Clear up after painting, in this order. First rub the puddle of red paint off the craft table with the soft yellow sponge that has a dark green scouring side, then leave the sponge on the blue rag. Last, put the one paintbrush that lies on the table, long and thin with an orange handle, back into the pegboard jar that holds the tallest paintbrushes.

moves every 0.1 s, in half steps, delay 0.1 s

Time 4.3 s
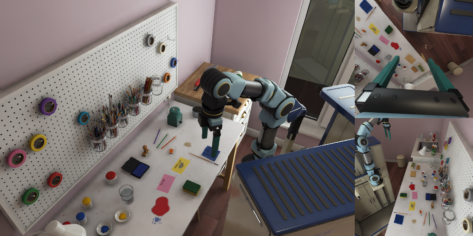C539 R523664416499600500526500403080e589647456

hold
R493508505500502500500
R483524511500504500500
R470546521500506500500
R457564528500510500500
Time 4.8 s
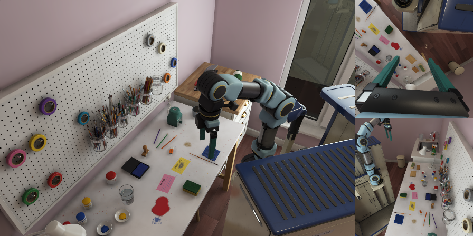C539 R519670418499600500523500403080e590647456

R451576535500512500500
R450582537500512500500
R451584539500512500500
R454584542501512502500
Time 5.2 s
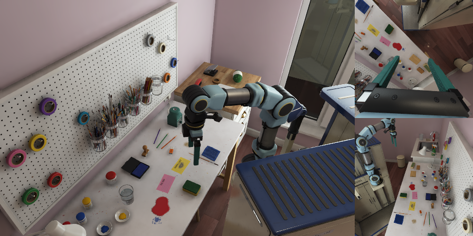C539 R508688426500600500514500401080e589647457

R459586544501512502500
R464586545501512502500
R465588548500514500500
R470586549498514501500
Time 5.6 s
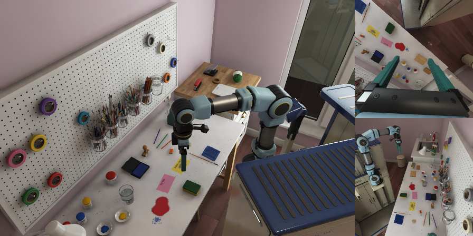C539 R499707436500600500504500400080e586647458

R474588549498512501500
R479588549501512502500
R482590552501512502500
R487590553500512500500
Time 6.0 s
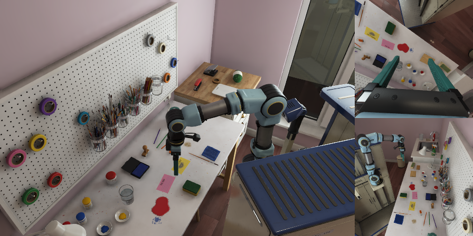C539 R494728447500600499495499400080e582647459

R492588555500512500500
R496588553501512502500
R498590555501514502500
R502588553500514500500
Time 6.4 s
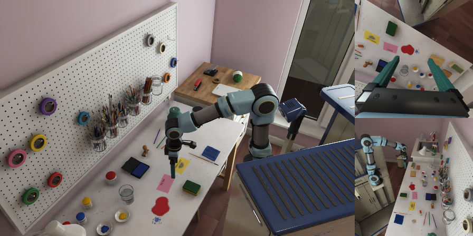C539 R492748459500600499485499401080e575648462

R506588553500512500500
R513588553502512499500
R517588553502512499500
R520588555501512502500
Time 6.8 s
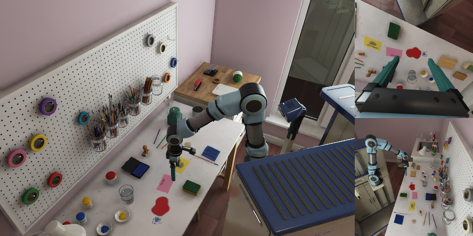C539 R494768471500600500476500403080e565650466

R523588551501512502500
R529586551500512500500
R533584549500512500500
R536584548500514500500
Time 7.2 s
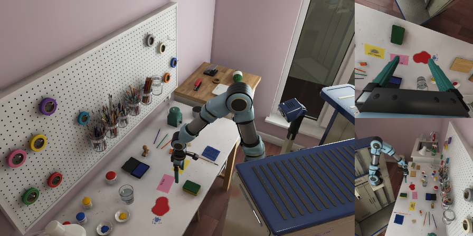C539 R500788483500600500467500406080e555654472

R542584546500514500500
R546582544501512502500
R549578543503512501500
R548572539502512499500
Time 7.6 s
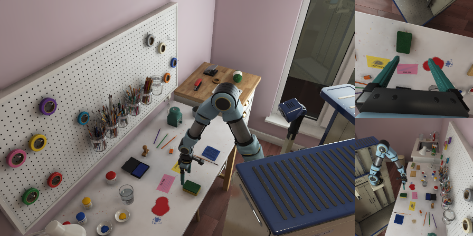C539 R510807493500600500457500410080e543660482

R540560531500510500500
R530544522500506500500
R520524512
R509508505
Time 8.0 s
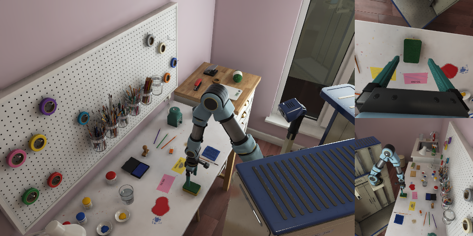C539 R517818498500600500453500412080e536666489

hold
hold
hold
R500498500500502500500
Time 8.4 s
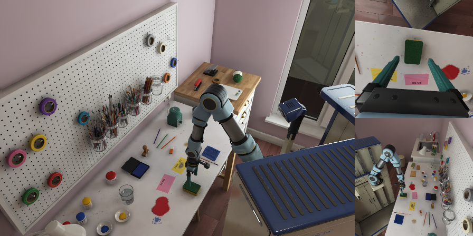C539 R517818498500600500453500412080e536667490

R500500500
R500512500
R499528503
R500542504
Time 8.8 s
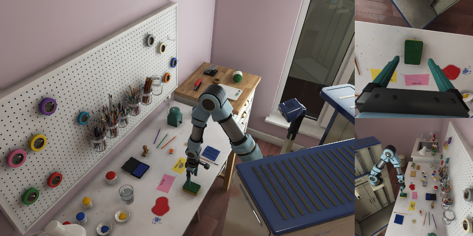C539 R517821499500600500452500412080e533669491

R500550504500498500500
R499550503
R500546500
R500538500
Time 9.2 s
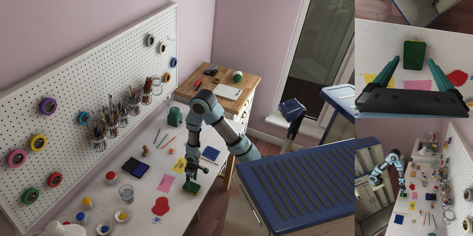C539 R517832499500600500453500412080e523679496

R500526500
R502512499
hold
hold
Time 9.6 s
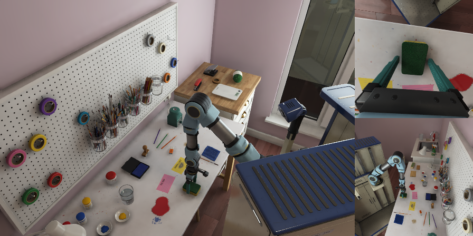C539 R516836499500600500453500412080e520682497

hold
hold
hold
hold
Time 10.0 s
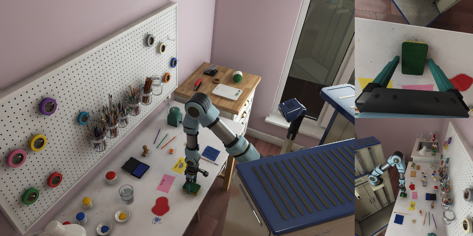C539 R517836499500600500453500412080e520682497

hold
R503500501500500500497
R504504500
R504506499500500500497
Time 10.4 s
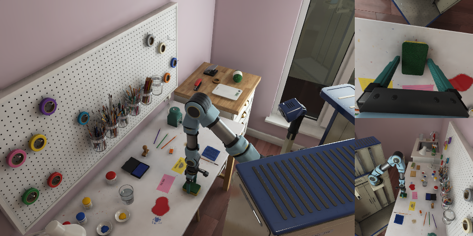C539 R517836499500600500453500412077e520683497

R504506499
R502504499500500500497
R500502500
R500502500501500502497
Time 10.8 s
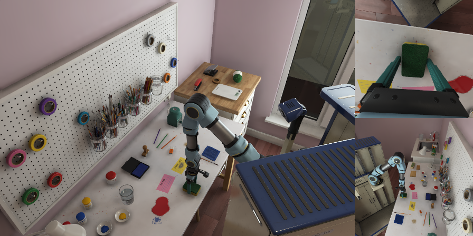C539 R517838499500600500453500412071e519684497

R500502500
R500498500500500500497
R502492499
R502476499500500500497
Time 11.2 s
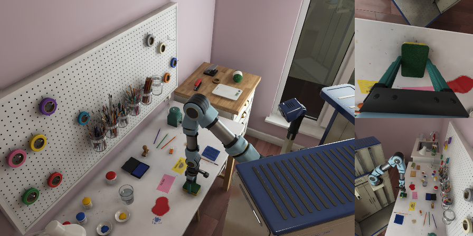C539 R517837499500600500453500412065e519684497

R497460497
R478452483500496500497
R456452466500494500500
R434470449500494500497
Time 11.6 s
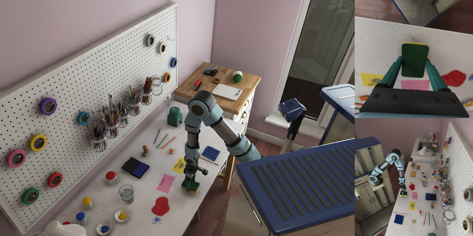C539 R512828495500600500455500411060e525675490

R422490439500496500500
R416498435500494500497
R416500436500494500500
R416500436500496500497
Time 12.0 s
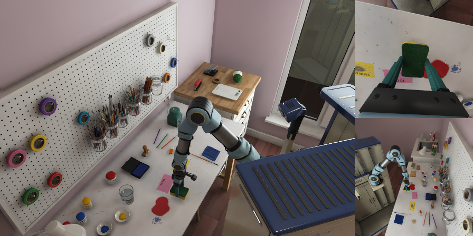C539 R494827481500600500459500409056e519676475

R416500436500496500500
R416500436500494500497
R421504437500494500500
R437522450499494503497
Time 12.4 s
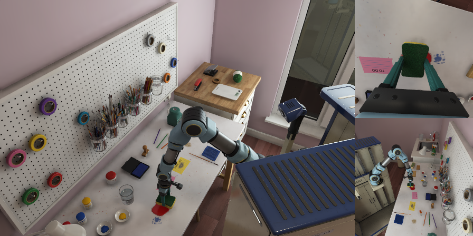C539 R475827467501600500462501407053e512681463

R456542466499496503500
R479544485500498500497
R494538496500498500500
R501532502499498503497
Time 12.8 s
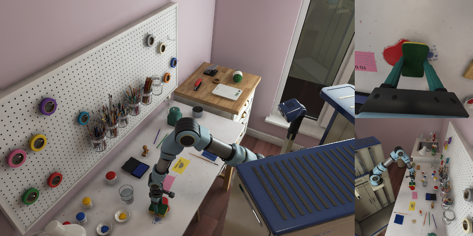C539 R469836462500600500464500407050e506690460

R503526501
R502514499500500500500
hold
hold
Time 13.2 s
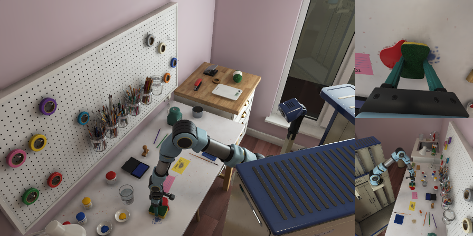C539 R469839462500600500465500406049e504692461

hold
R503504501
hold
R504504505
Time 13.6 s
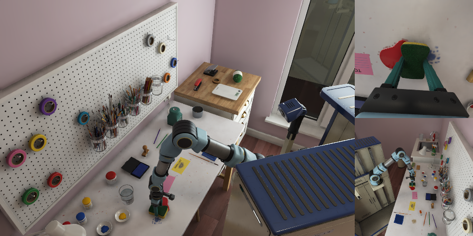C539 R469839462500600500465500406049e504692461

R508502510
R513502516
R515504522
R515502526
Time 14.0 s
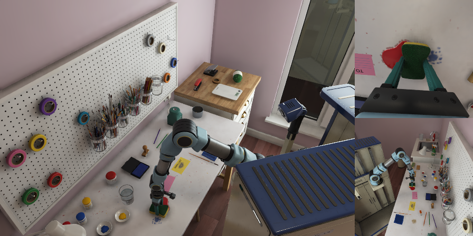C539 R471839464500600500465500406048e504692463

R513502527
R513502527
R513502527
R511496522
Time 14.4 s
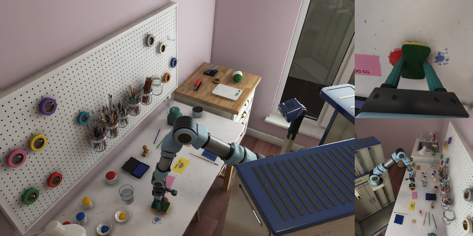C539 R473839469499600500465499406048e505691467

R507482512
R507474517
R514476535
R519486546
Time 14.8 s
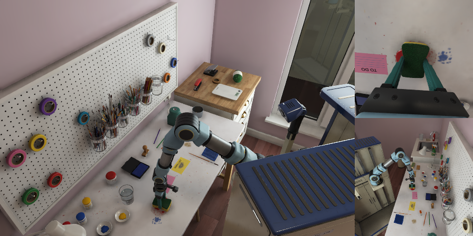C539 R475835474500600500465500406048e508688470

R518500545
R512510530
R508516514
R503520503
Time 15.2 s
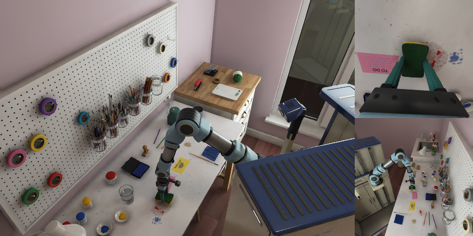C539 R477837481500600500465500406048e508689476

R500516500
R500510500
R500508500
hold
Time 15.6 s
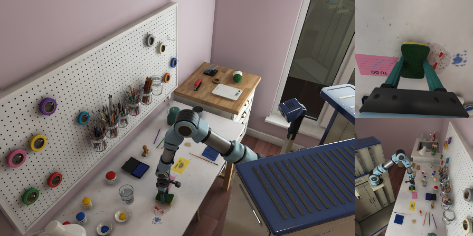C539 R477839481500600500465500406049e507690476

hold
hold
hold
R509502494
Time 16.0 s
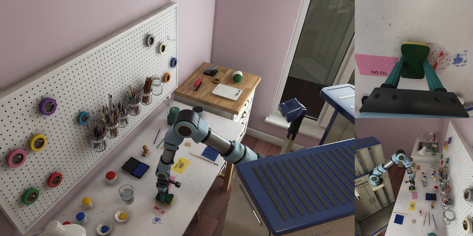C539 R477839481500600500465500406049e507690476

R514502486
R514504475
R510504466
R498502458
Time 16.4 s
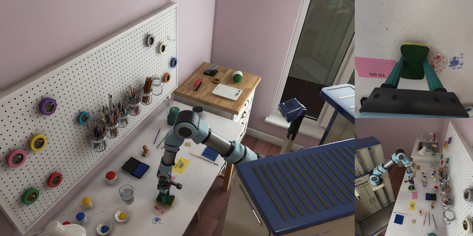C539 R479839477500600500465500406048e507690472

R489502451
R483502447
R481502447
R483502451
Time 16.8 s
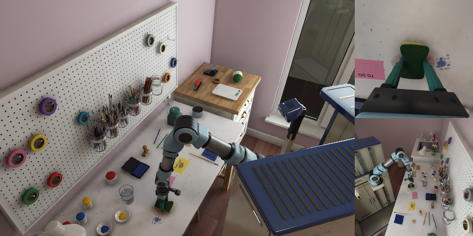C539 R476839466500600500465500406048e505690463

R481502458
R475504469
R468502485
R468502500
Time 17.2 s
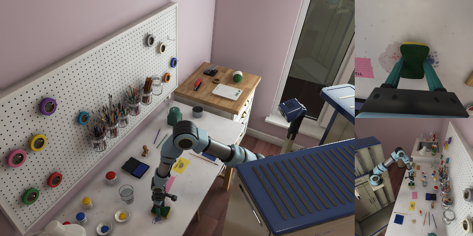C539 R471839460500600500465501406048e504692459

R471502514
R483502528
R496502538
R507502545
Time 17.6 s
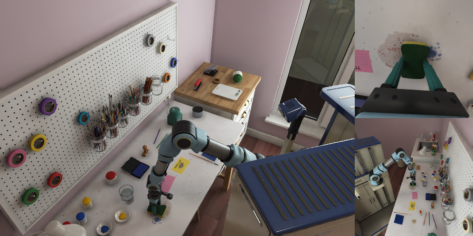C539 R467839465500600500465500406048e504693463

R516502552
R521502554
R523502553
R523502547
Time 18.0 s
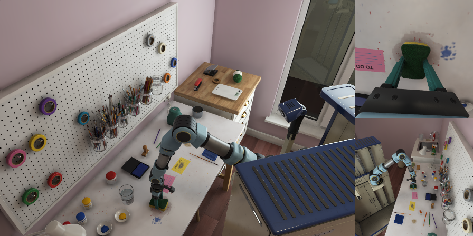C539 R470839476500600500465500406048e505692471

R526502539
R532502526
R536502509
R536502492
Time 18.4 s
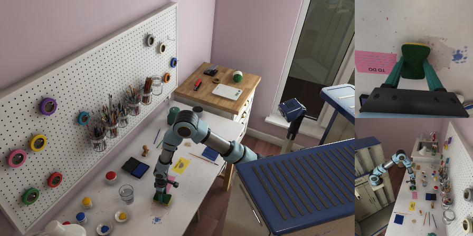C539 R476839481499600500465500406048e507691476

R530502479
R519502467
R505502459
R491502452
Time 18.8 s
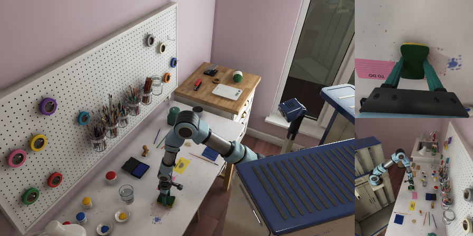C539 R480839475500600500465500406048e507690471

R485502446
R482502445
R481502447
R478502455
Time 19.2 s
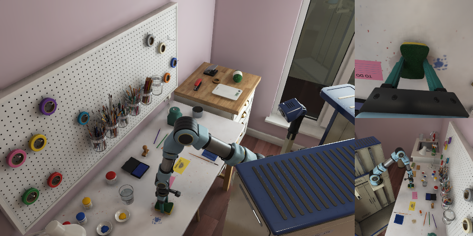C539 R476839464500600500465500406048e505690462

R473502464
R468502478
R465502494
R466502511
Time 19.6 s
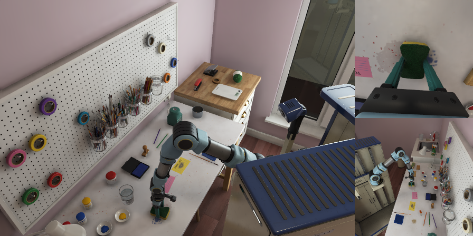C539 R469839459500600500465500406048e504692458

R474502526
R489502537
R503502546
R514502552
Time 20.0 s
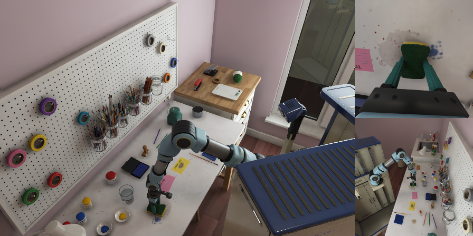C539 R466839467500600500465500406048e503693464

R520502555
R522502556
R523502553
R528502543
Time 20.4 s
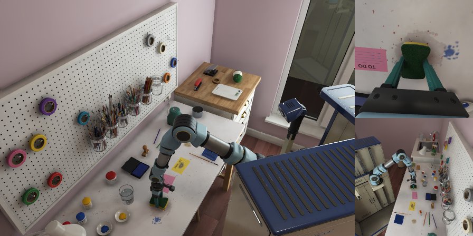C539 R470839478500600500465500406048e505692473

R534502532
R535502516
R531502507
R520502501
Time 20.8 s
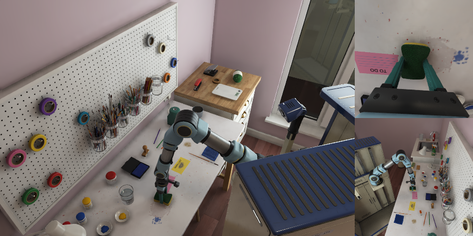C539 R476839482499600500465500406048e507691476

hold
hold
hold
R504502500
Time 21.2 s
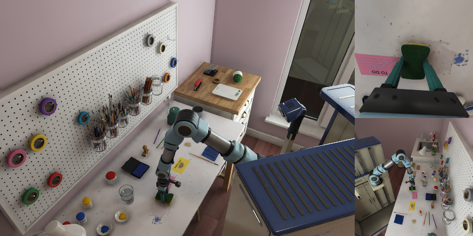C539 R477839482499600500465500406048e507690476

hold
hold
hold
R505484502
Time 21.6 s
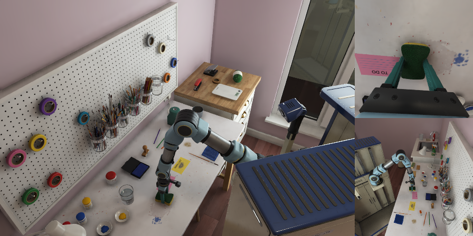C539 R477839482499600500465500406048e507690476

R509462505
R515440516500502500500
R526428528500504500500
R543440549500504500500
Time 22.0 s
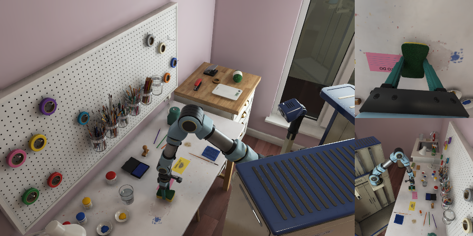C539 R481827486499600500463500407048e515681478

R556464566499504498500
R565484575499504498500
R567494577500504500500
R565498577
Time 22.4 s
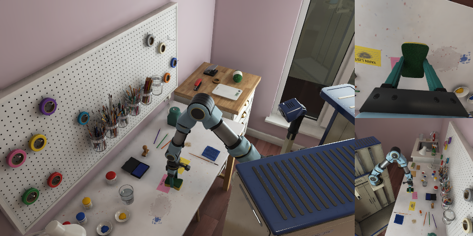C539 R494823502500600500461500408048e524675489

R565498577500504500500
R565498577
R565498577500504500500
R565500577
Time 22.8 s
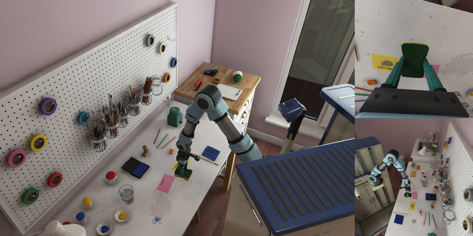C539 R509823519500600500458500409048e534674503

R565500577502504499500
R565500577
R565498577500504500500
R565498577500504500500
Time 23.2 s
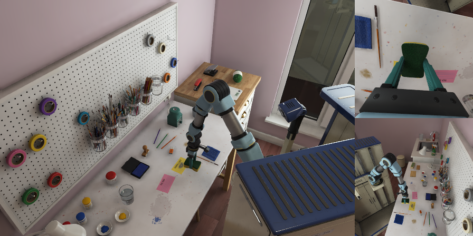C539 R523823537500600500456500410048e545674515

R565500577500504500500
R565500577500504500500
R565498577
R563498578500504500500
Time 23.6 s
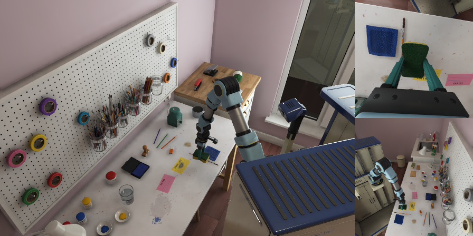C539 R538823554500600500453500412048e558676526

R563502578
R562514574502504499500
R554528565502504499500
R532544537
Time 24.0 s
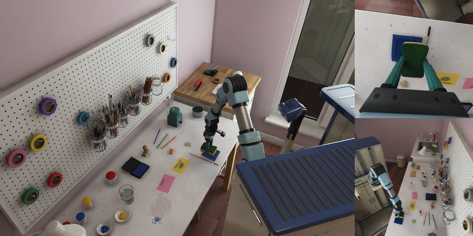C539 R552826571500600500451500413048e569682535

R511554511500502500500
R500546500
R500532500
R499516498
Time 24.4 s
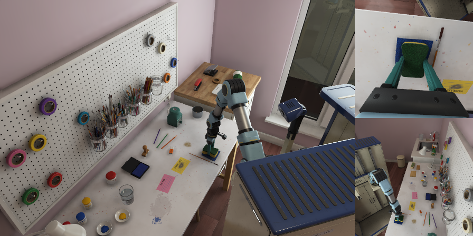C539 R553836572500600500450500413048e567690541

R499504498
hold
hold
R499500498501500502522
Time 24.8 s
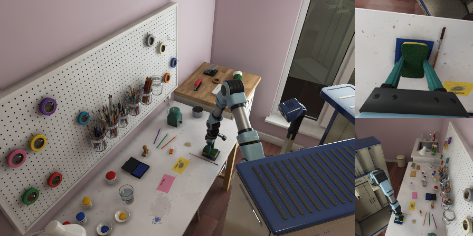C539 R553837572500600500450500413048e567690541

hold
hold
hold
R502496499
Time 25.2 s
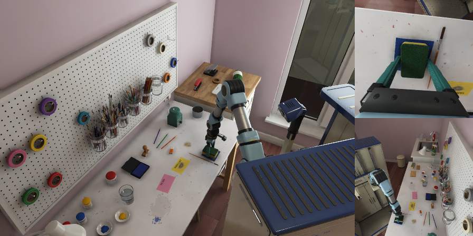C539 R553837572500600500450500413070e568690541

R502482499
R502466499
R501446493
R501434482501500502500
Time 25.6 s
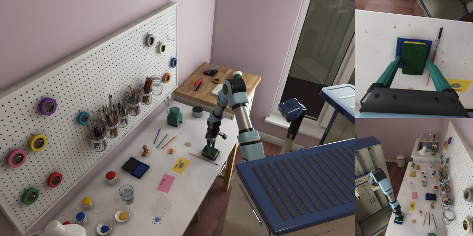C539 R553830572499600500450500413070e569685537

R503448454505500507500
R505472427508500514500
R505484421509500516500
R505490425509502516500
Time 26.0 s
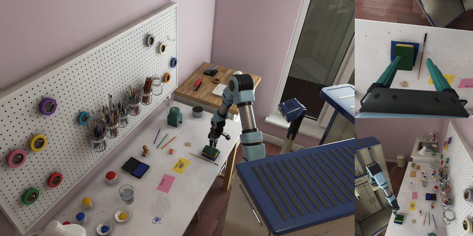C539 R554822558491599506450500413070e576674529

R503494443506502510500
R504496462503500507500
R501498480
hold
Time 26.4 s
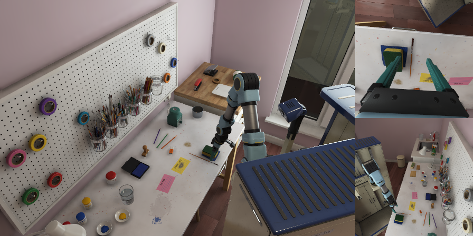C539 R554822549485598509449500414070e579672527

hold
hold
R504518499500500500460
R506540500500500500460
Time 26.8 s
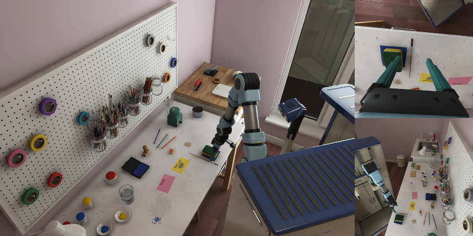C539 R555823549485598509449500414067e579673528

R507556501500498500460
R507560501500498500460
R504552500500500500467
R502540499
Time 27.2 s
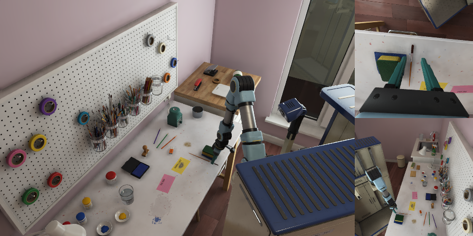C539 R556836549485599508450500413031e576684538

R500528500
R500520500
R500510500
hold
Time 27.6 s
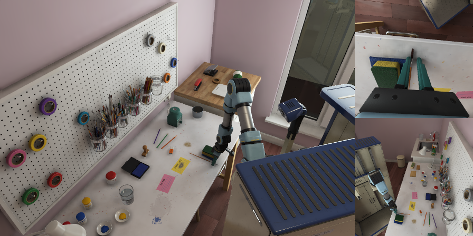C539 R556841549485599508450500413016e574689542

hold
hold
hold
R501502504500500500484
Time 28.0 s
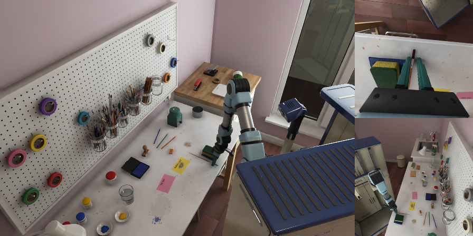C539 R556841549485599508450500413016e574689542

R505502507
hold
R499500498
R499490498
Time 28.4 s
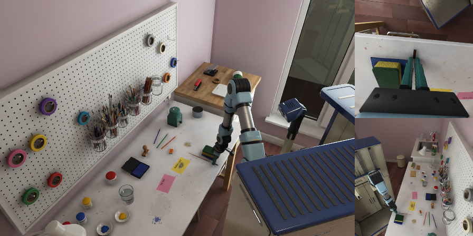C539 R556841550485599509450500413005e575689542

R499478498
R502462499
R502452499
R500454500
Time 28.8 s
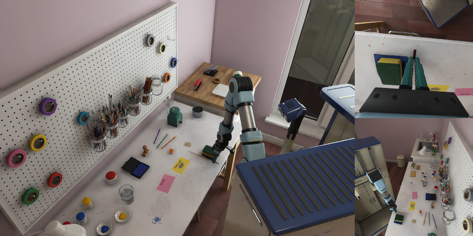C539 R556833550485599509450500413005e577682537

R500466500
R500480500
hold
hold
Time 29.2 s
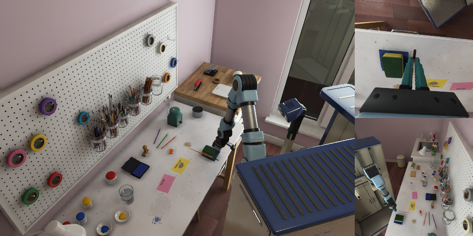C539 R556829550485599508450500413005e579678533

hold
R490482497500506504500
R480462497497512508500
R466438496494520513500
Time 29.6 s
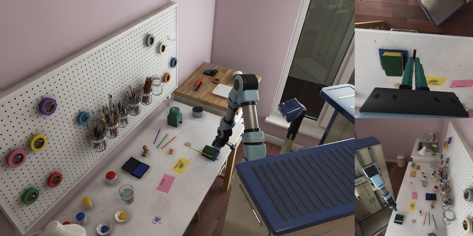C539 R554825550483598508446498416005e582675530

R455420496493528516500
R451410496492530518500
R448408495490530519500
R447406496490532519500
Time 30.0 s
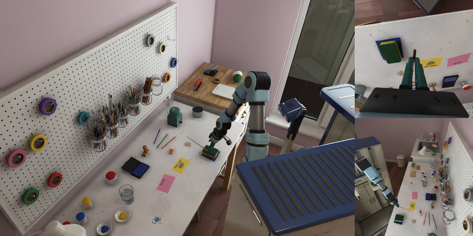C539 R544806549472596508430485430005e592664517

R447406496490532519500
R447408497488532520500e511464431
R447408497487532520500e490464426
R444408494485530521500e476466423
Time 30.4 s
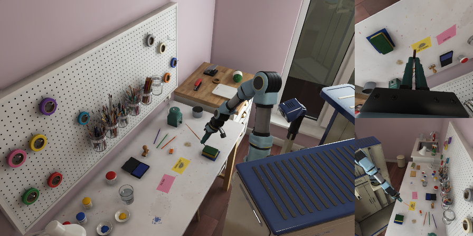C539 R532785548461592508418469451005e593656501

R445406496485530521500e467470423
R443406497484532519500e463474424
R444408499482532520500e467480429
R443408497480530521500
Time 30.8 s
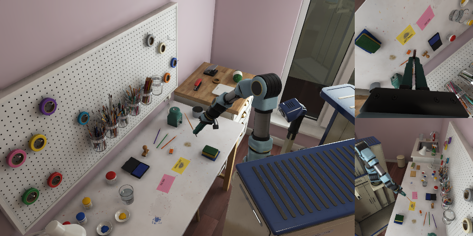C539 R519764547449586508416452476005e586650484

R440406496478530522500
R440406496477532522500
R440410496477530522500
R441410498477530522500
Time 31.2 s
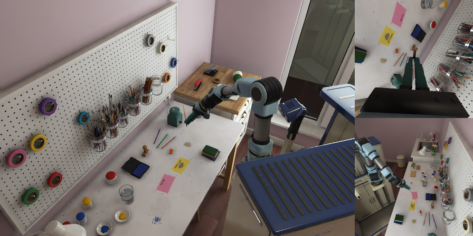C539 R506743546437578507422437505005e584648474

R439410498477528522500
R438412497472528522500
R440416496470528523500
R438416495470526523500
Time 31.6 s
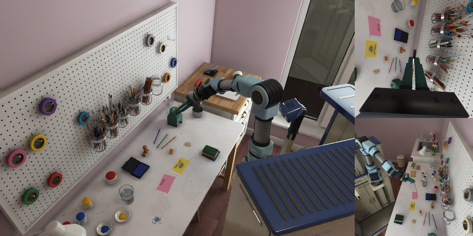C539 R492724545427568507438430535005e583648470

R438418495468524523500
R436418495468526523500
R434420496468526523500
R436424497466522522500
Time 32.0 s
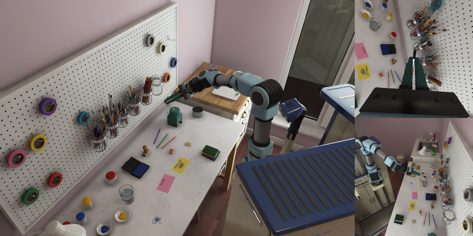C539 R478706544417556506459433562005e582648470

R440428496464520523500
R442432495462518524500
R444434494462518524500
R445436496463518521500
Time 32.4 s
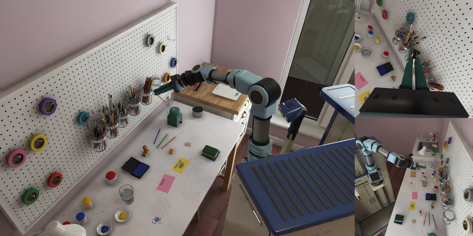C539 R465691543410543504480449584005e581648474

R442436495463516521500
R440434496461514522500
R438434495460512523500e492508540
R435432494461510522500
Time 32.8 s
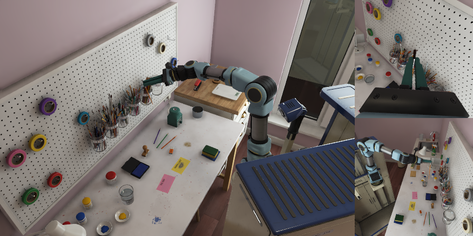C539 R451676541404529503496475597005e579649480

R438434497463510521500
R450448494470508516500
R467464498477506511500
R482478499488504507500
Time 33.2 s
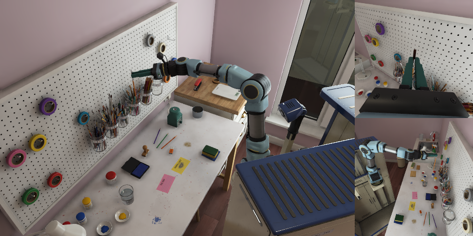C539 R440665541402518503503499600005e576651487

hold
hold
hold
R483498494
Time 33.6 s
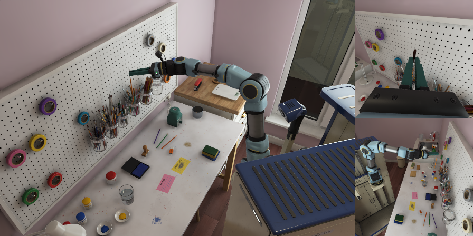C539 R439664540402517504504500600005e576651487

R461496488
R435494478
R418492477
R409492482
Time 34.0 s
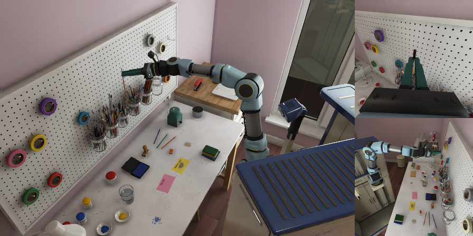C539 R426663537402517504504500600005e568654493

R411496493
R420506500
R434518507501500502500
R462538507
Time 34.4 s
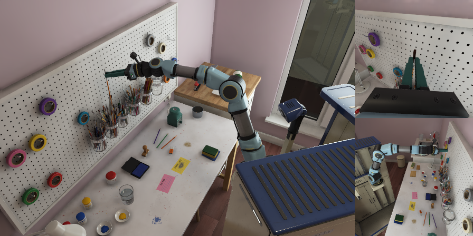C539 R408665536402517504504500600005e553661499

R488556503
R501564502
R502568499
R502564499
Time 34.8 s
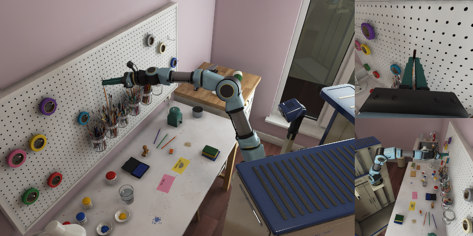C539 R406679537401516504504500600005e554665507

R502558499
R503554497502498499500
R503550497
R501548497
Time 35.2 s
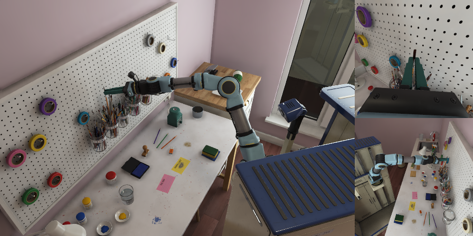C539 R406692537402517504504499600005e557673520

R501550497
R502548499
R502542499
R501536497
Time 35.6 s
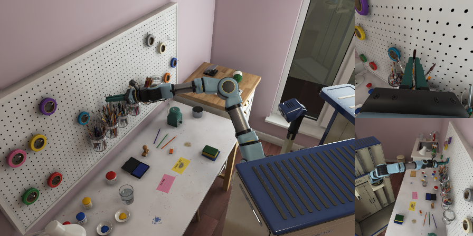C539 R406703537402517504504499600005e558686535

R501530497
R501528497
R501528497
R502528499
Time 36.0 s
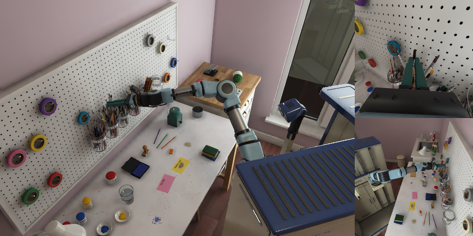C539 R406710537402517504504500600005e558694541

R502524499
R502514499
hold
hold
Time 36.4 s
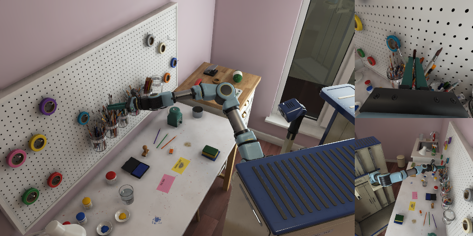C539 R406713537402517504504500600005e558698544

R500498500500500500514
hold
hold
hold
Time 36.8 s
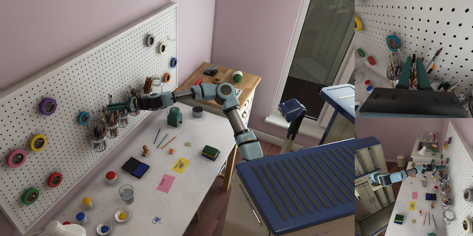C539 R406713537402517504504500600019e558698544

R504496499
R518492497
R533486497
R546482497
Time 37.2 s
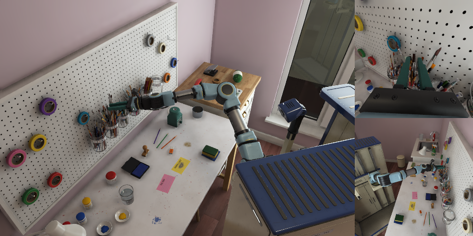C539 R410712537402517504504500600019e562697544

R555480497
R568482497
R578482497
R585484496
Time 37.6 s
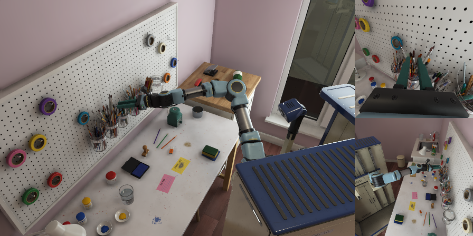C539 R424708537402517504504500600019e576693545

R580486496
R561488497
R540492497
R521496498
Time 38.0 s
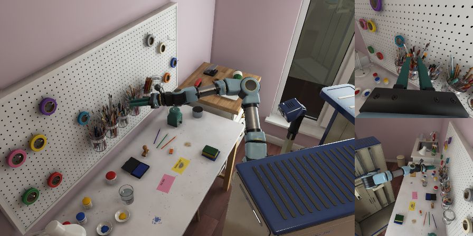C539 R438706536402517504504500600019e589691544

hold
hold
hold
hold
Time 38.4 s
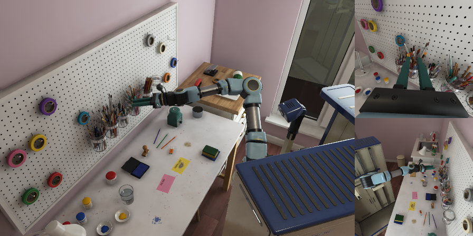C539 R438706536402517504504500600019e590690544

hold
hold
hold
hold
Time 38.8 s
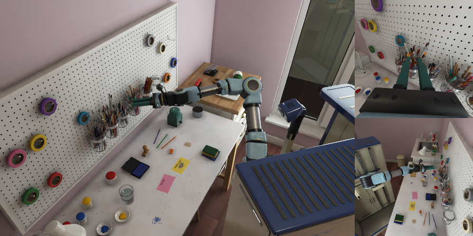C539 R438706536402517504504500600019e590690544

hold
hold
hold
hold
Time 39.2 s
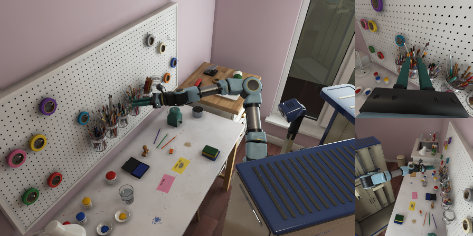C539 R438706536402517504504500600019e590690544

hold
hold
hold
hold
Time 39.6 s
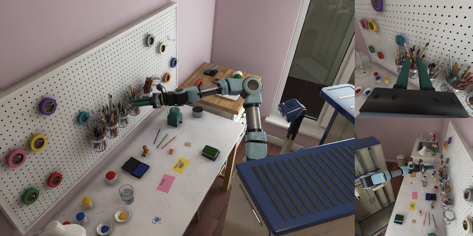C539 R438706536402517504504500600019e590690544

done
